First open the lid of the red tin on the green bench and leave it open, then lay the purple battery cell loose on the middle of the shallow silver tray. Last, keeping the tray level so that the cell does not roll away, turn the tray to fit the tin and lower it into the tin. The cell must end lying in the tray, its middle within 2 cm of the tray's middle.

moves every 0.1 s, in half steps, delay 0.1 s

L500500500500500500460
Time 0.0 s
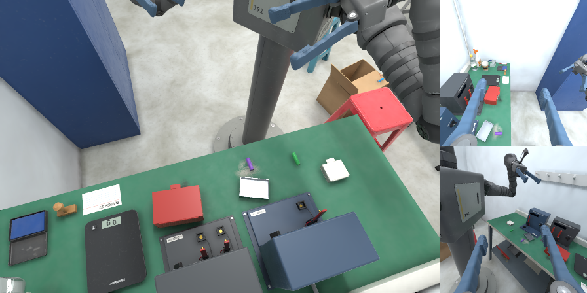C561 R468614427580523445453468418124e438664510 L531584356410540483483504598124e631620330

L497504497499502497460
L490512492496504494460
L476532489490510486500
L464558487484516475460
L449586483477522466460
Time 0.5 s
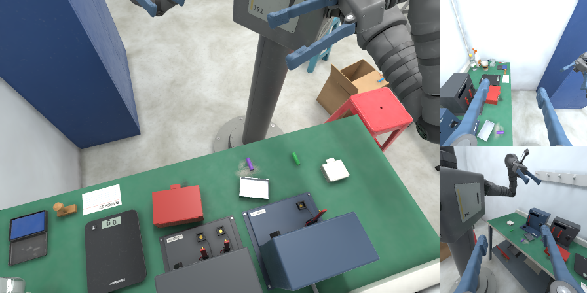C561 R468614427580523445453468418124e438664510 L530585355411542484485506599098e631620330

L437606479469528456460
L429620473465532451460
L426624470465534446460
L424628469463534445465
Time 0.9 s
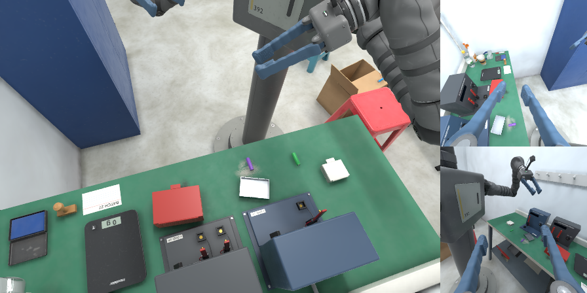C561 R468614427580523445453468418124e437664510 L521600352419558488501522597035e627619328

L425628468463534445500e413474482
L425628468463536445500e404474483
L426626468463536445500
L425626468463534445500
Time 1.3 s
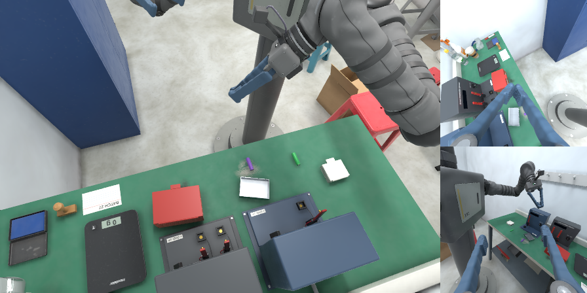C561 R468614427580523445453468418124e437664510 L509620347437577488529537588000e614615325

L425624468463534445500
L425624466463534445500
L425622466463536445500
L426622464463536445500
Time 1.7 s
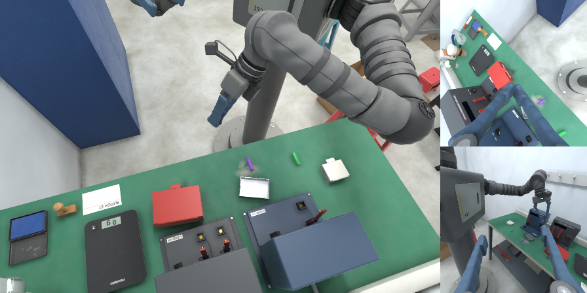C561 R468614427580523445453468418124e437664510 L497640342460590482556540572000e596609325

L423622465462534447500
L423622465460534447500e354470543
L423620465460536447500e349474557
L424618463460536447500e343474572
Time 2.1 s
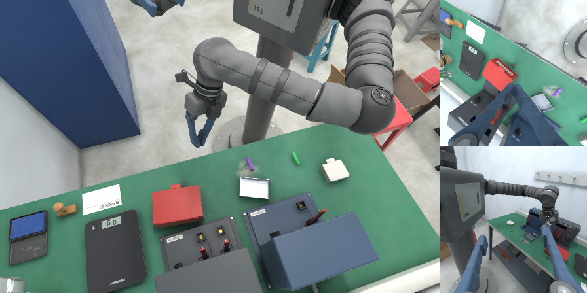C561 R468614427580523445453468418124e437664510 L485660337482593469579532552000e575604329

L422618462462536447500
L425612466465534451500e349510595
L432600470467530456500e362524600
L445578477473524464500
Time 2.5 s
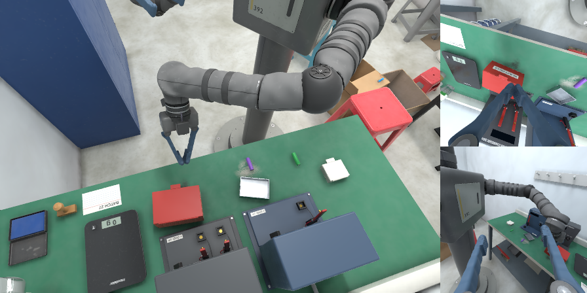C561 R468614427580523445453468418124e437664510 L473679331502587451594514529000e550603341

L458556482479518475500
L474534490489512485500
hold
hold
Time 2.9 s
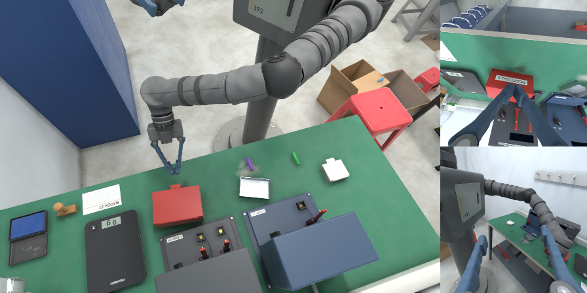C561 R468614427580523445453468418124e437664510 L466690327510579440598501518000e535607354

hold
hold
L498518495500502500500
L499534487
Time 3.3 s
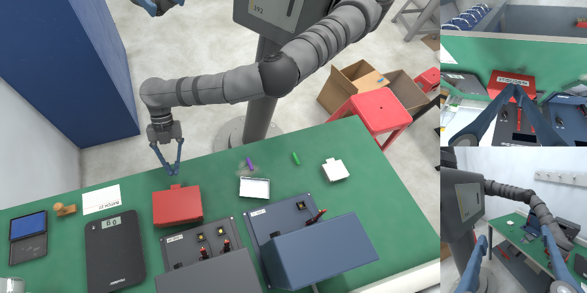C561 R468614427580523445453468418124e437664510 L465691327510579439599500516000e535608355

L501548481500504500500
L502548477
L503540474
L505528470
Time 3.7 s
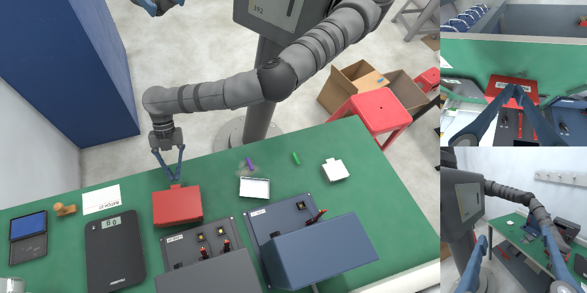C561 R468614427580523445453468418124e438664510 L465698325509579439599500515000e535612355

L505514470
L505502474
L503488482
L502474490
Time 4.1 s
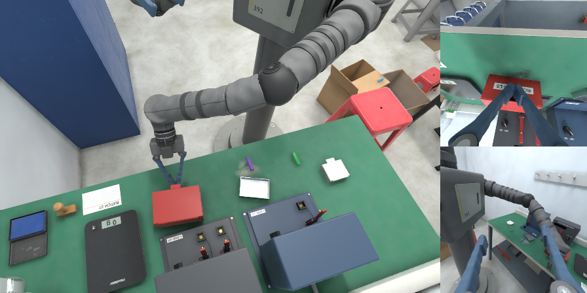C561 R468614427580523445453468418124e438664510 L466700320509579439599500514000e536615354

L500462496
L500452494
L503440486502498501500
L505428476506498502500
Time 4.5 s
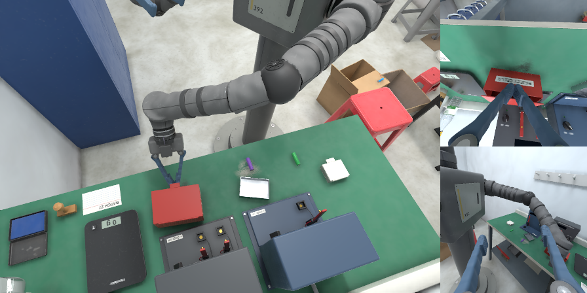C561 R468614427580523445453468418124e438664510 L466694319509579439599500514000e537611353

L505420463508500501500
L507418452512500502500
L510422440513500500500
L511430431514500503500
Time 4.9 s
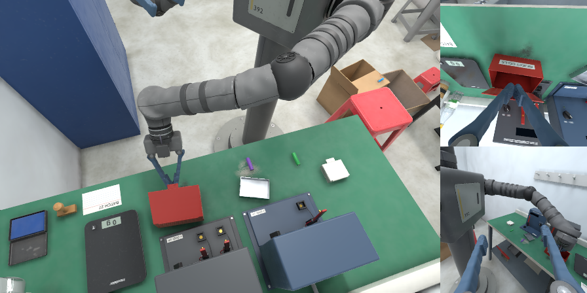C561 R468614427580523445453468418124e438664510 L466682313508582443599500515000e540603349

L512440423512500502500
L513452419512500502500
L513466419512500502500
L514478424510500502500
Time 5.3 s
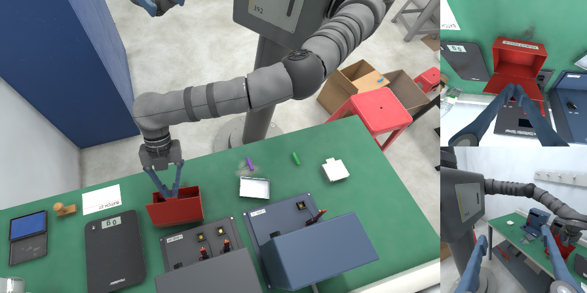C561 R468614427580523445453468418124e438664510 L468672301507586449599500515000e544599346

L512490434508500501500
L510496446506500500500
L507500458
L505502470
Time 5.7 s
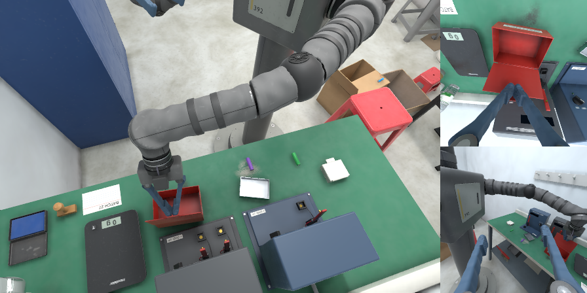C561 R468614427580523445453468418124e438664510 L470670291507588453599500515000e544600346

L503502482
hold
hold
hold
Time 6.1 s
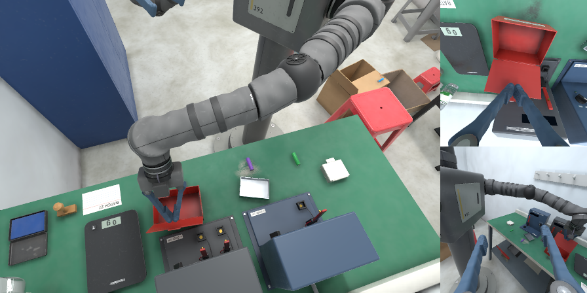C561 R468614427580523445453468418124e438664510 L470671288507588454599500515000e543602346

L508504507500500500536
L521508518e533494474
L543516540502498501500e562486455
L563522560504496501500e582482445
L581528580506494502500
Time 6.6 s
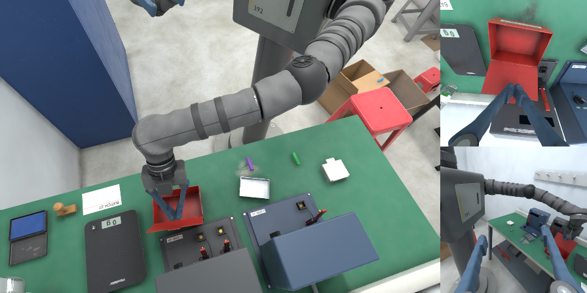C561 R468614427580523445453468418124e438664510 L473672290507588454599500515003e548601343

L594532591506494502500
L600536597506494500500
L604538599506494500500
L603538601506492500500
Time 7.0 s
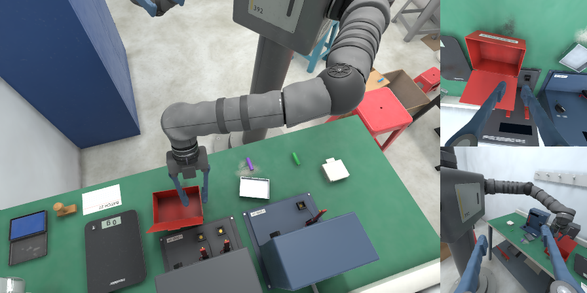C561 R468614427580522445453468418124e438664510 L486677303507589455598501518036e563597334

L604538599506492500500
L605540601507492498500e571510475
L605540601509494499500
L605540601509492499500
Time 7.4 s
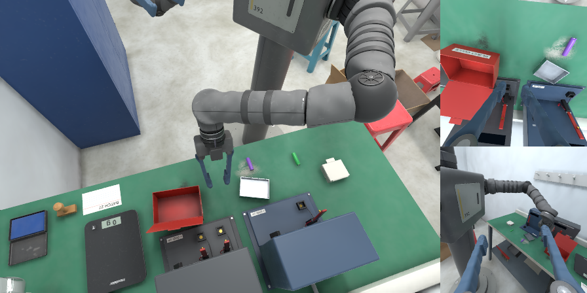C561 R468614427580522445453468418124e438664510 L503682318508590458598501521036e575597329

L602538598
L597536594506492500500
L589534587
L573526568504494500500
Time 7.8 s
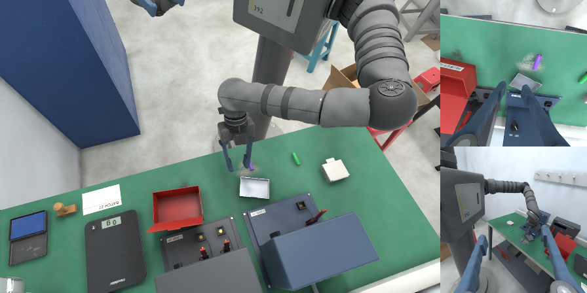C561 R468614427580522445453468418124e438664510 L519689334509592461597501524036e585599326

L552520549
L528510528
hold
L505502504503500499500
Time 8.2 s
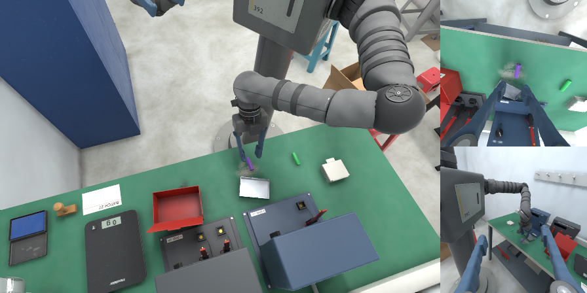C561 R468614427580523445453468418124e438664510 L529692343509592463596501526036e589601326

hold
L500500500
hold
L500506500
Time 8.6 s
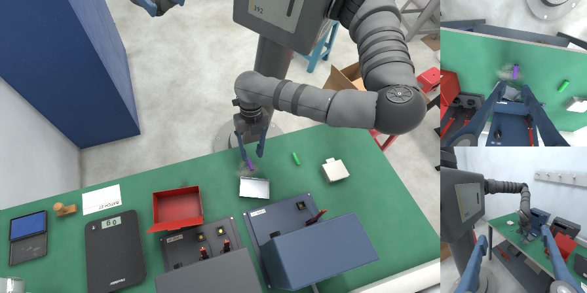C561 R468614427580523445453468418124e438664510 L530692343510593464596500526036e589601326

L501516498
L501536496500498500500
L503558497e496544499
L503572497
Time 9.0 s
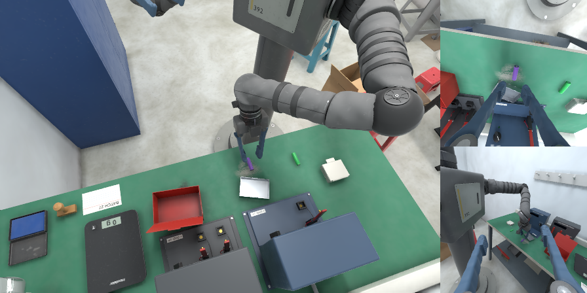C561 R468614427580523445453468418124e437664510 L530695343510593464596500527036e589603325

L503570497
L501560496
L501550498
L501536496
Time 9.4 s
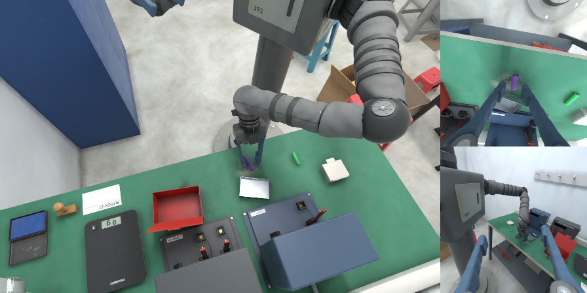C561 R468614427580523445453468418124e438664510 L530706343510593464596500527036e588610326

hold
hold
L500502500
L500502500500498500464
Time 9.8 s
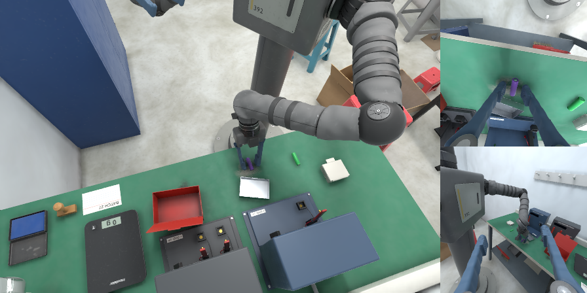C561 R468614427580523445453468418124e438664510 L530710342510593464596500527036e587613326

hold
hold
L500500500500500500500
hold
hold
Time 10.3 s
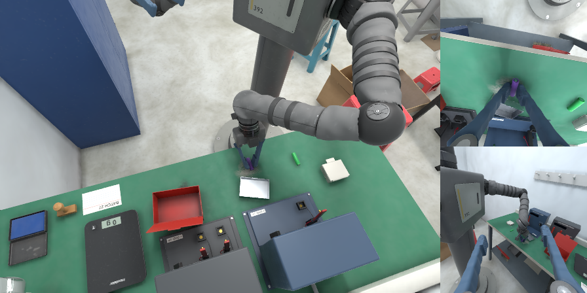C561 R468614427580523445453468418124e438664510 L530710342511593464596500528013e587613326

hold
hold
L500488500
L500476500500502500500
L500458494500510500500
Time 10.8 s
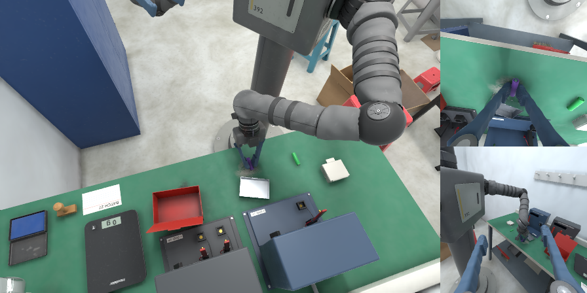C561 R468614427580523445453468418124e438664510 L530709342510593464596500528012e587613326

L500448487500520500500
L500450478500532500500
L500462472500540500500
L501476468500544500500
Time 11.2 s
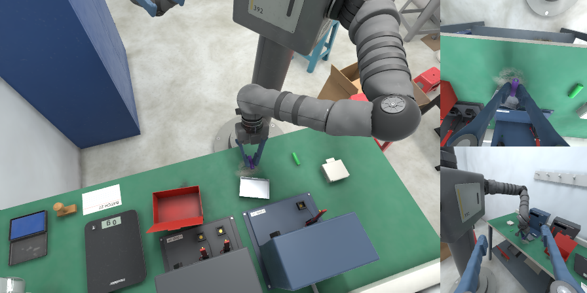C561 R468614427580523445453468418124e438664510 L530702340506593463599500517012e591607325

L501486468500546500500
L501494468500548500500
L501496468500548500500
L501500468500548500500
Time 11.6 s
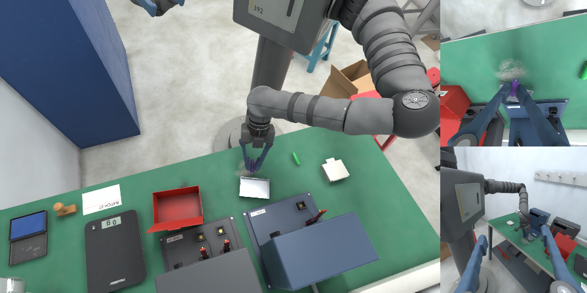C561 R468614427580523445453468418124e438664510 L530699335497593463600500491012e598603324

L501500468500548500500
L503502469500548500500
L503502469499546502500
L502504471499546502500
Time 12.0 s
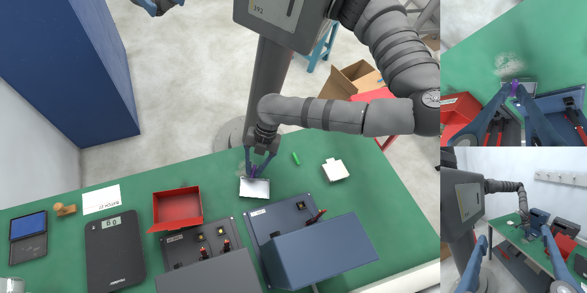C561 R468614427580523445453468418124e438664510 L530699330487593465594500465012e607602325

L500504470499546502500
L500506470500548500500
L501506468498548499500
L501508468500548500500
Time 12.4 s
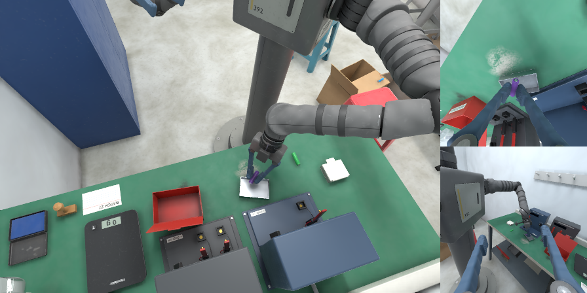C561 R468614427580523445453468418124e438664510 L531700325478593470582500442012e615601325

L503508469500546500500
L502506473500540500500
L501504479499532502500
L500502487
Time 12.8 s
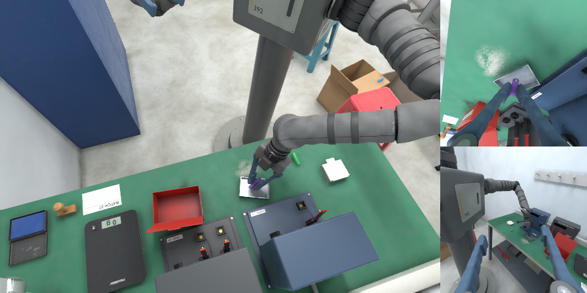C561 R468614427580523445453468418124e438664510 L531701321472593476565500424012e622601326

hold
hold
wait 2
L500508500501502498500
L500516500501504498500
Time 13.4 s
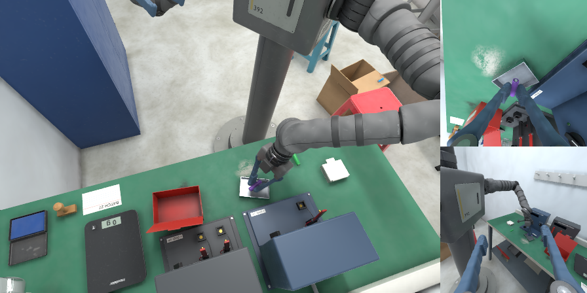C561 R468614427580523445453468418124e438664510 L531702320469592477561500421012e624601327

L501528498
L501536498500504500500
L501534498
L500526500
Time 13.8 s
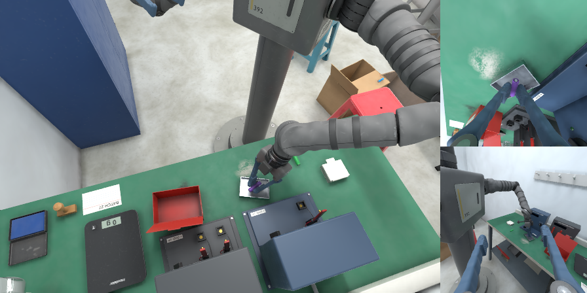C561 R468614427580523445453468418124e438664510 L531705319470593478559500419012e623603327

L500516500
L500512500500500500510
L500508500500500500509
hold
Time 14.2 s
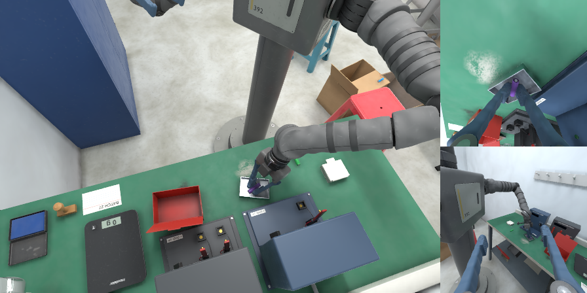C561 R468614427580523445453468418124e437664510 L531709319469593478559500419012e622605326

hold
hold
hold
hold
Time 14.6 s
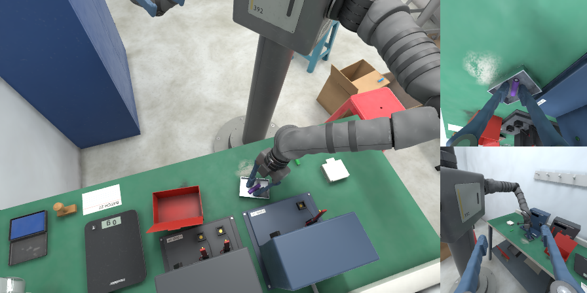C561 R468614427580523445453468418124e438664510 L531709319469593478559500419021e622605326

hold
L500488500
L500474500500498500500
L500458500500492500500
L500452500500486500540
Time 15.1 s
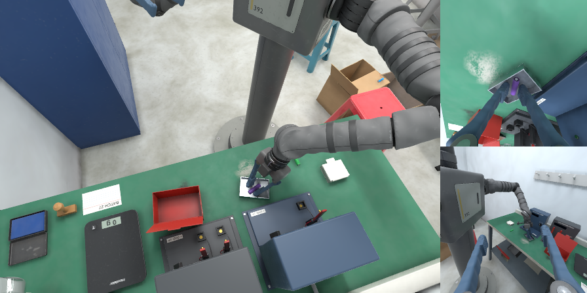C561 R468614427580523445453468418124e438664510 L531708319470593478559500419021e622604326

L501458498500474500540
L500474500500462500540
L501486498500454500540
L500494500500452500540
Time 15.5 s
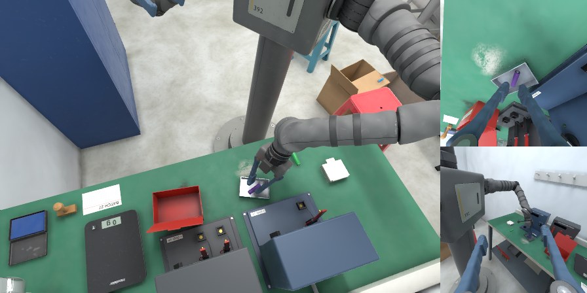C561 R468614427580523445453468418124e437664510 L531701319472593475568500427028e622601327

L503498499500450500540
L502500501500452500540
L502502501500450500540
L503502499498450499537
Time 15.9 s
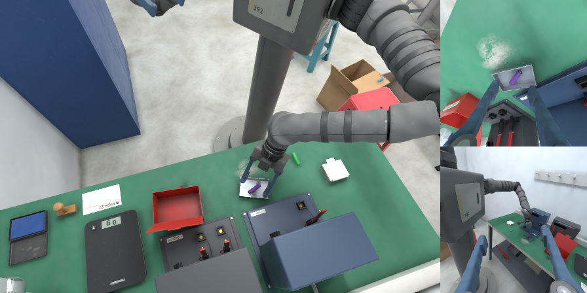C561 R468614427580523445453468418124e437664510 L531701319480593468585501447079e618602326

L503502499500450500500
L502502501500452500500
L502504501500458500500
L502504501500466500500
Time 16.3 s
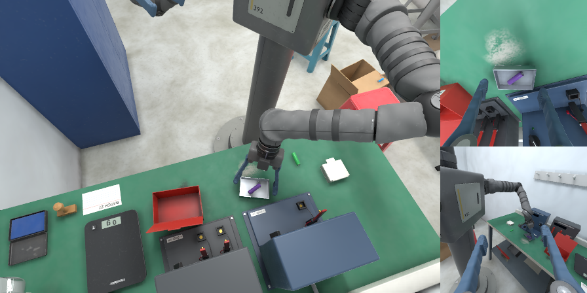C561 R468614427580523445453468418124e437664510 L532701319489593464596501472116e612603325

L500502500500478500500
hold
L500500500
hold
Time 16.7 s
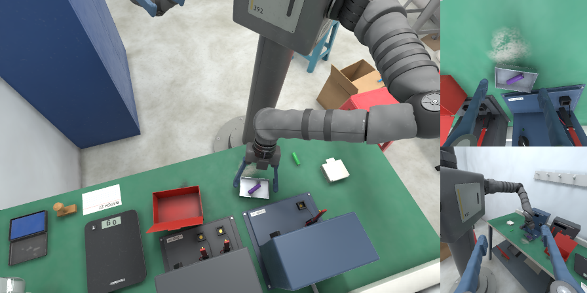C561 R468614427580523445453468418124e437664510 L532701319495593463599501487116e608604324

hold
L500508500
L500516500500498500500
L499530502501496498500
L499540502
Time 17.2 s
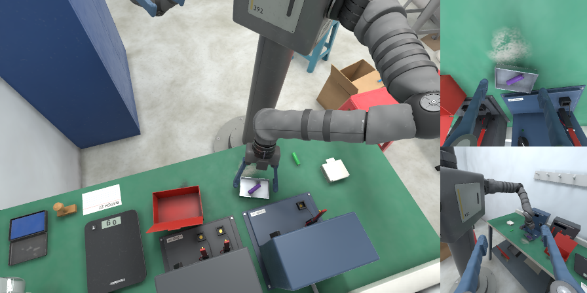C561 R468614427580523445453468418124e438664510 L532702319495593463599501488116e607604324

L499540502500496500500
L499532502
L500520500
L498510499500498500500
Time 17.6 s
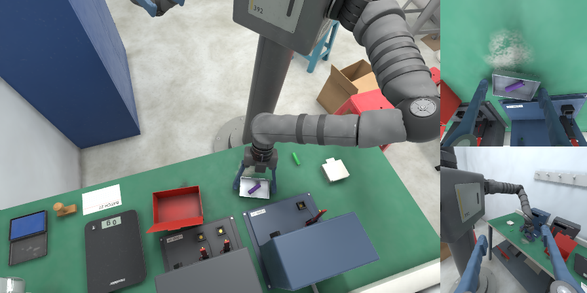C561 R468614427580523445453468418124e438664510 L532708319496593463600500490116e605608324

hold
L500500500500498500474
hold
hold
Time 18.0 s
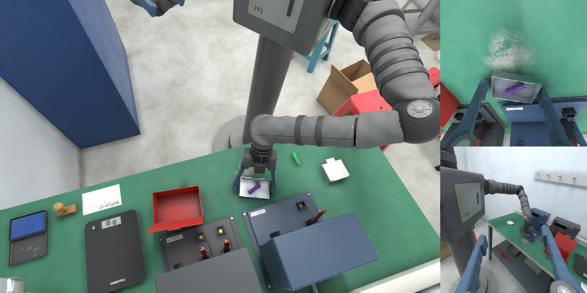C561 R468614427580523445453468418124e438664510 L532709319497593463600500491116e605609324

hold
hold
hold
hold
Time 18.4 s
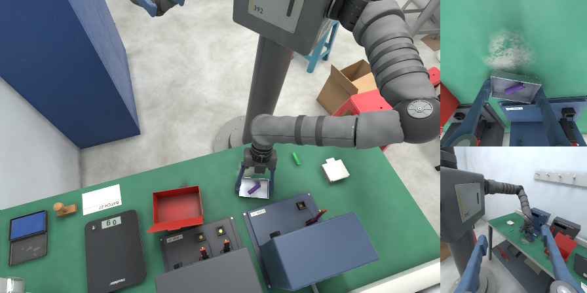C561 R468614427580523445453468418124e438664510 L532709319497593463600500491099e605609324

hold
L493494495
L486486493
L475472486
L470462484
L461450479
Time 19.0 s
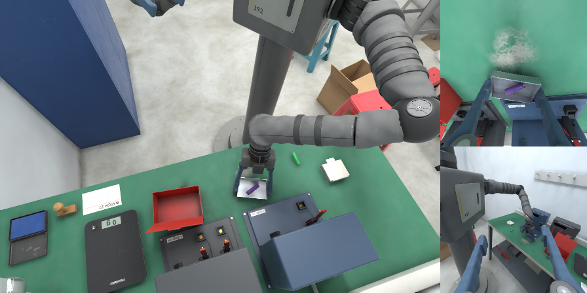C561 R468614427580523445453468418124e438664510 L529707318497593463600500491099e604608324

L455442479
L447438476
L441436474
L438440472
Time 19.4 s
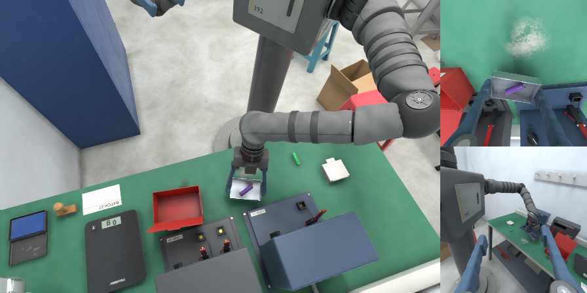C561 R468614427580523445453468418124e437664510 L522698315497593463600500491099e600603324

L434444471
L431456472
L430468472
L428482475
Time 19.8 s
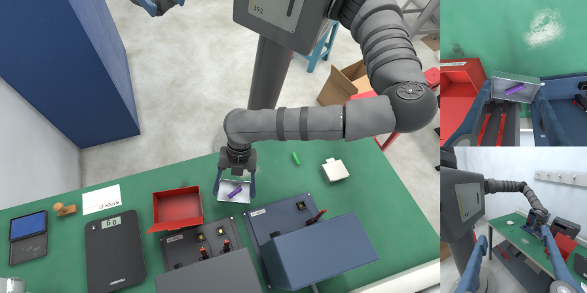C561 R468614427580523445453468418124e437664510 L512690310497593463600500491099e592599325

L427492477
L427498479
L427498479
L429498484
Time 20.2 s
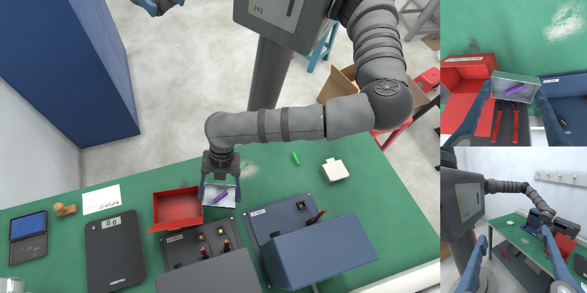C561 R468614427580523445453468418124e437664510 L500688307497593463600500491099e582599327

L432500487
L436500489
L440500490497498501500
L445498492497496501500
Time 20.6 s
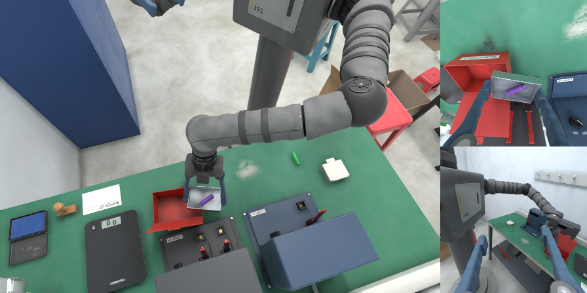C561 R468614427580523445453468418124e437664510 L489688305497593463600500492099e572601330

L450498496499494502500
L456500498500492500500
L460500500500492500500
L464500499500490500500
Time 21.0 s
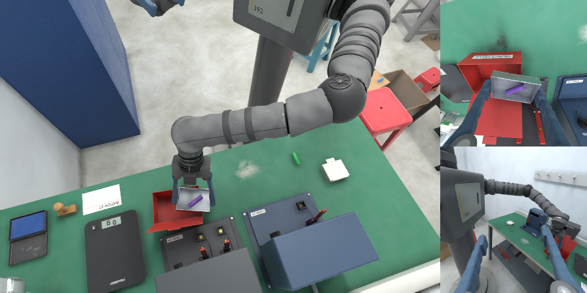C561 R468614427580523445453468418124e437664510 L482688304498593463600500495099e564603333

L467498498499490502500
L467498498499490502500
L467500496499490502500
L470500495500492500500
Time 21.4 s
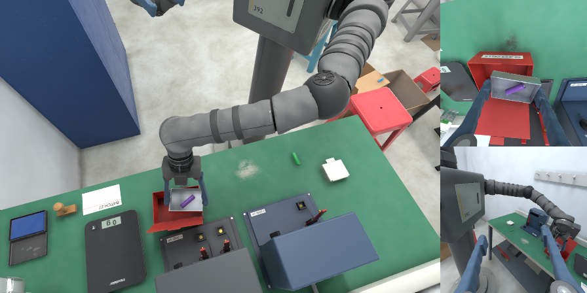C561 R468614427580523445453468418124e437664510 L476688304500593463600501500099e557604337

L470500493500492500500
L473500492498492499500
L475500493498490499500
L481500495498490499500
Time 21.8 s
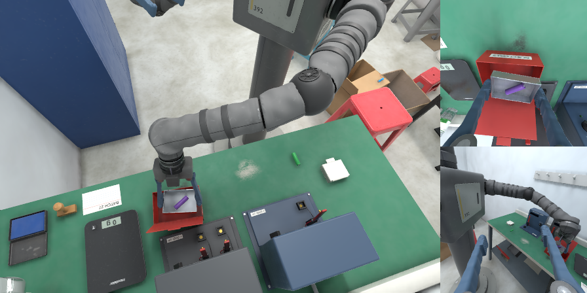C561 R468614427580523445453468418124e437664510 L471688303502593463600500505099e551606341

L484498496500488500500
L488500498500486500500
L492500499500486500500
hold
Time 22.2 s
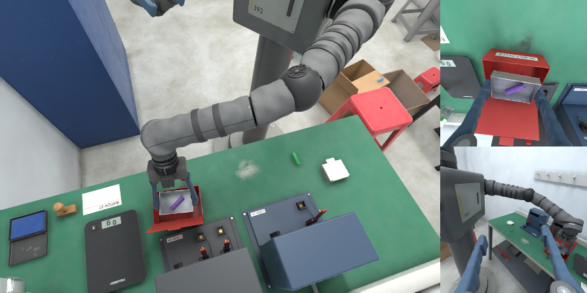C561 R468614427580523445453468418124e437664510 L469688302504593463599500512099e546607344

L498498499
hold
hold
hold
L500506500
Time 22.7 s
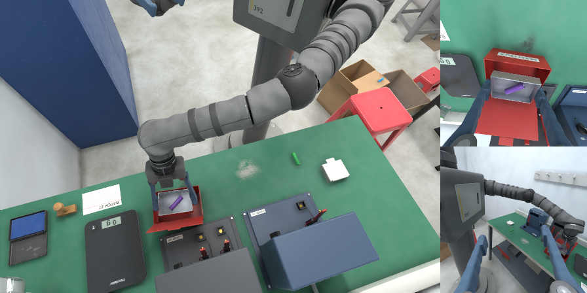C561 R468614427580523445453468418124e437664510 L468688302506593463599500515099e544608346

L500514500
L500532500
L500546500
L500564500
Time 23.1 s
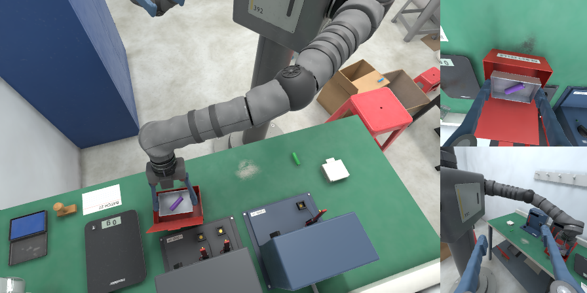C561 R468614427580523445453468418124e438664510 L468691302506593463599500515099e543609346

L500574500
L500572500
L499564502
L499548502
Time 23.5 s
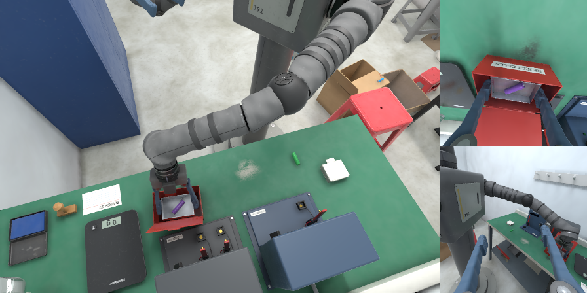C561 R468614427580523445453468418124e438664510 L468702302506593463599500515099e542616348

L500534500
L500524500
L500518500500498500510
L500510500500498500507
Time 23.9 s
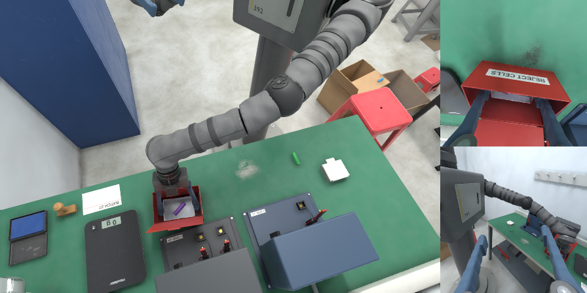C561 R468614427580523445453468418124e438664510 L468708302506593463599500515099e541621350

L500506500
hold
hold
hold
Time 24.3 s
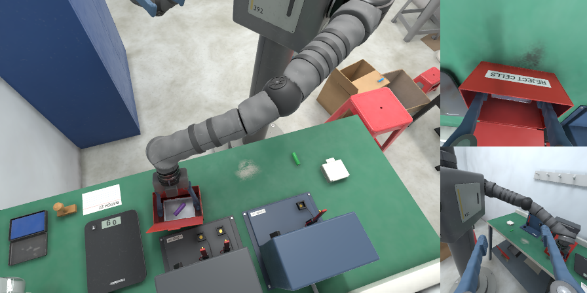C561 R468614427580523445453468418124e438664510 L468709302506593463599500516106e540622351

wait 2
L500488500
L500472500
L500446500
L500426500
L500398500
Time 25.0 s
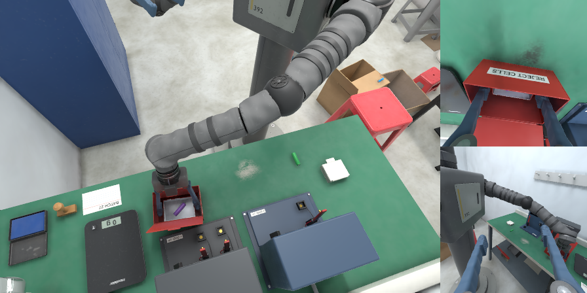C561 R468614427580523445453468418124e438664510 L468705302506593463599500516106e541619349

L501380503
L498370510
L498376516e518424487
L497400518
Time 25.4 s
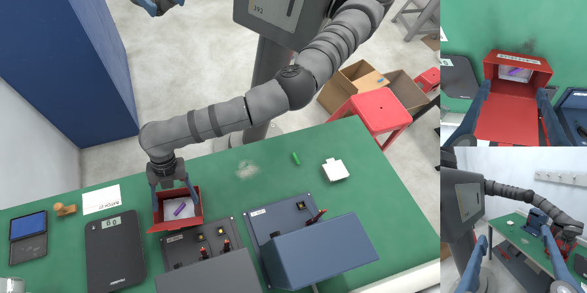C561 R468614427580523445453468418124e438664510 L468688302506593462599500516106e543607346

L499430515
L499460508
hold
hold
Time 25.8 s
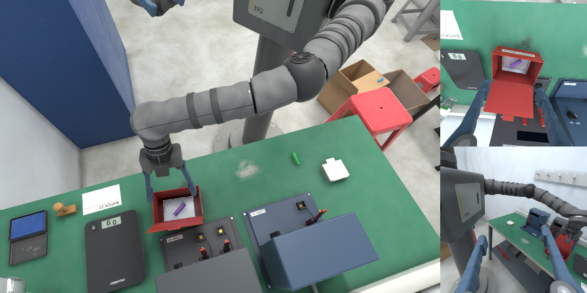C561 R468614427580523445453468418124e438664510 L468675305506593463599500516106e545599345

hold
hold
hold
hold
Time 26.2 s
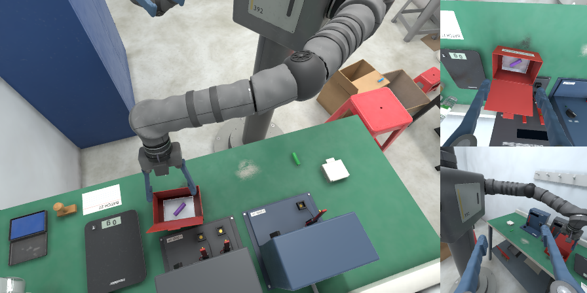C561 R468614427580523445453468418124e438664510 L468674305506593463599500516106e545599345

hold
hold
hold
hold
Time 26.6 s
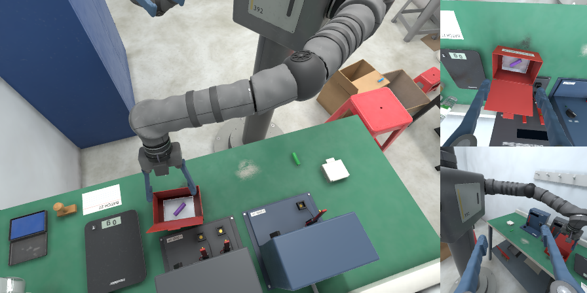C561 R468614427580523445453468418124e438664510 L468674305506593463599500516106e545599345

hold
hold
hold
hold
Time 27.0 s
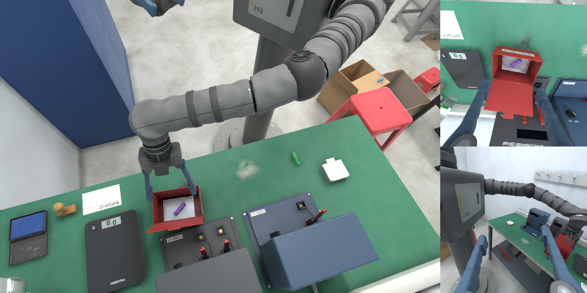C561 R468614427580523445453468418124e438664510 L468674305506593463599500516106e545599345

done
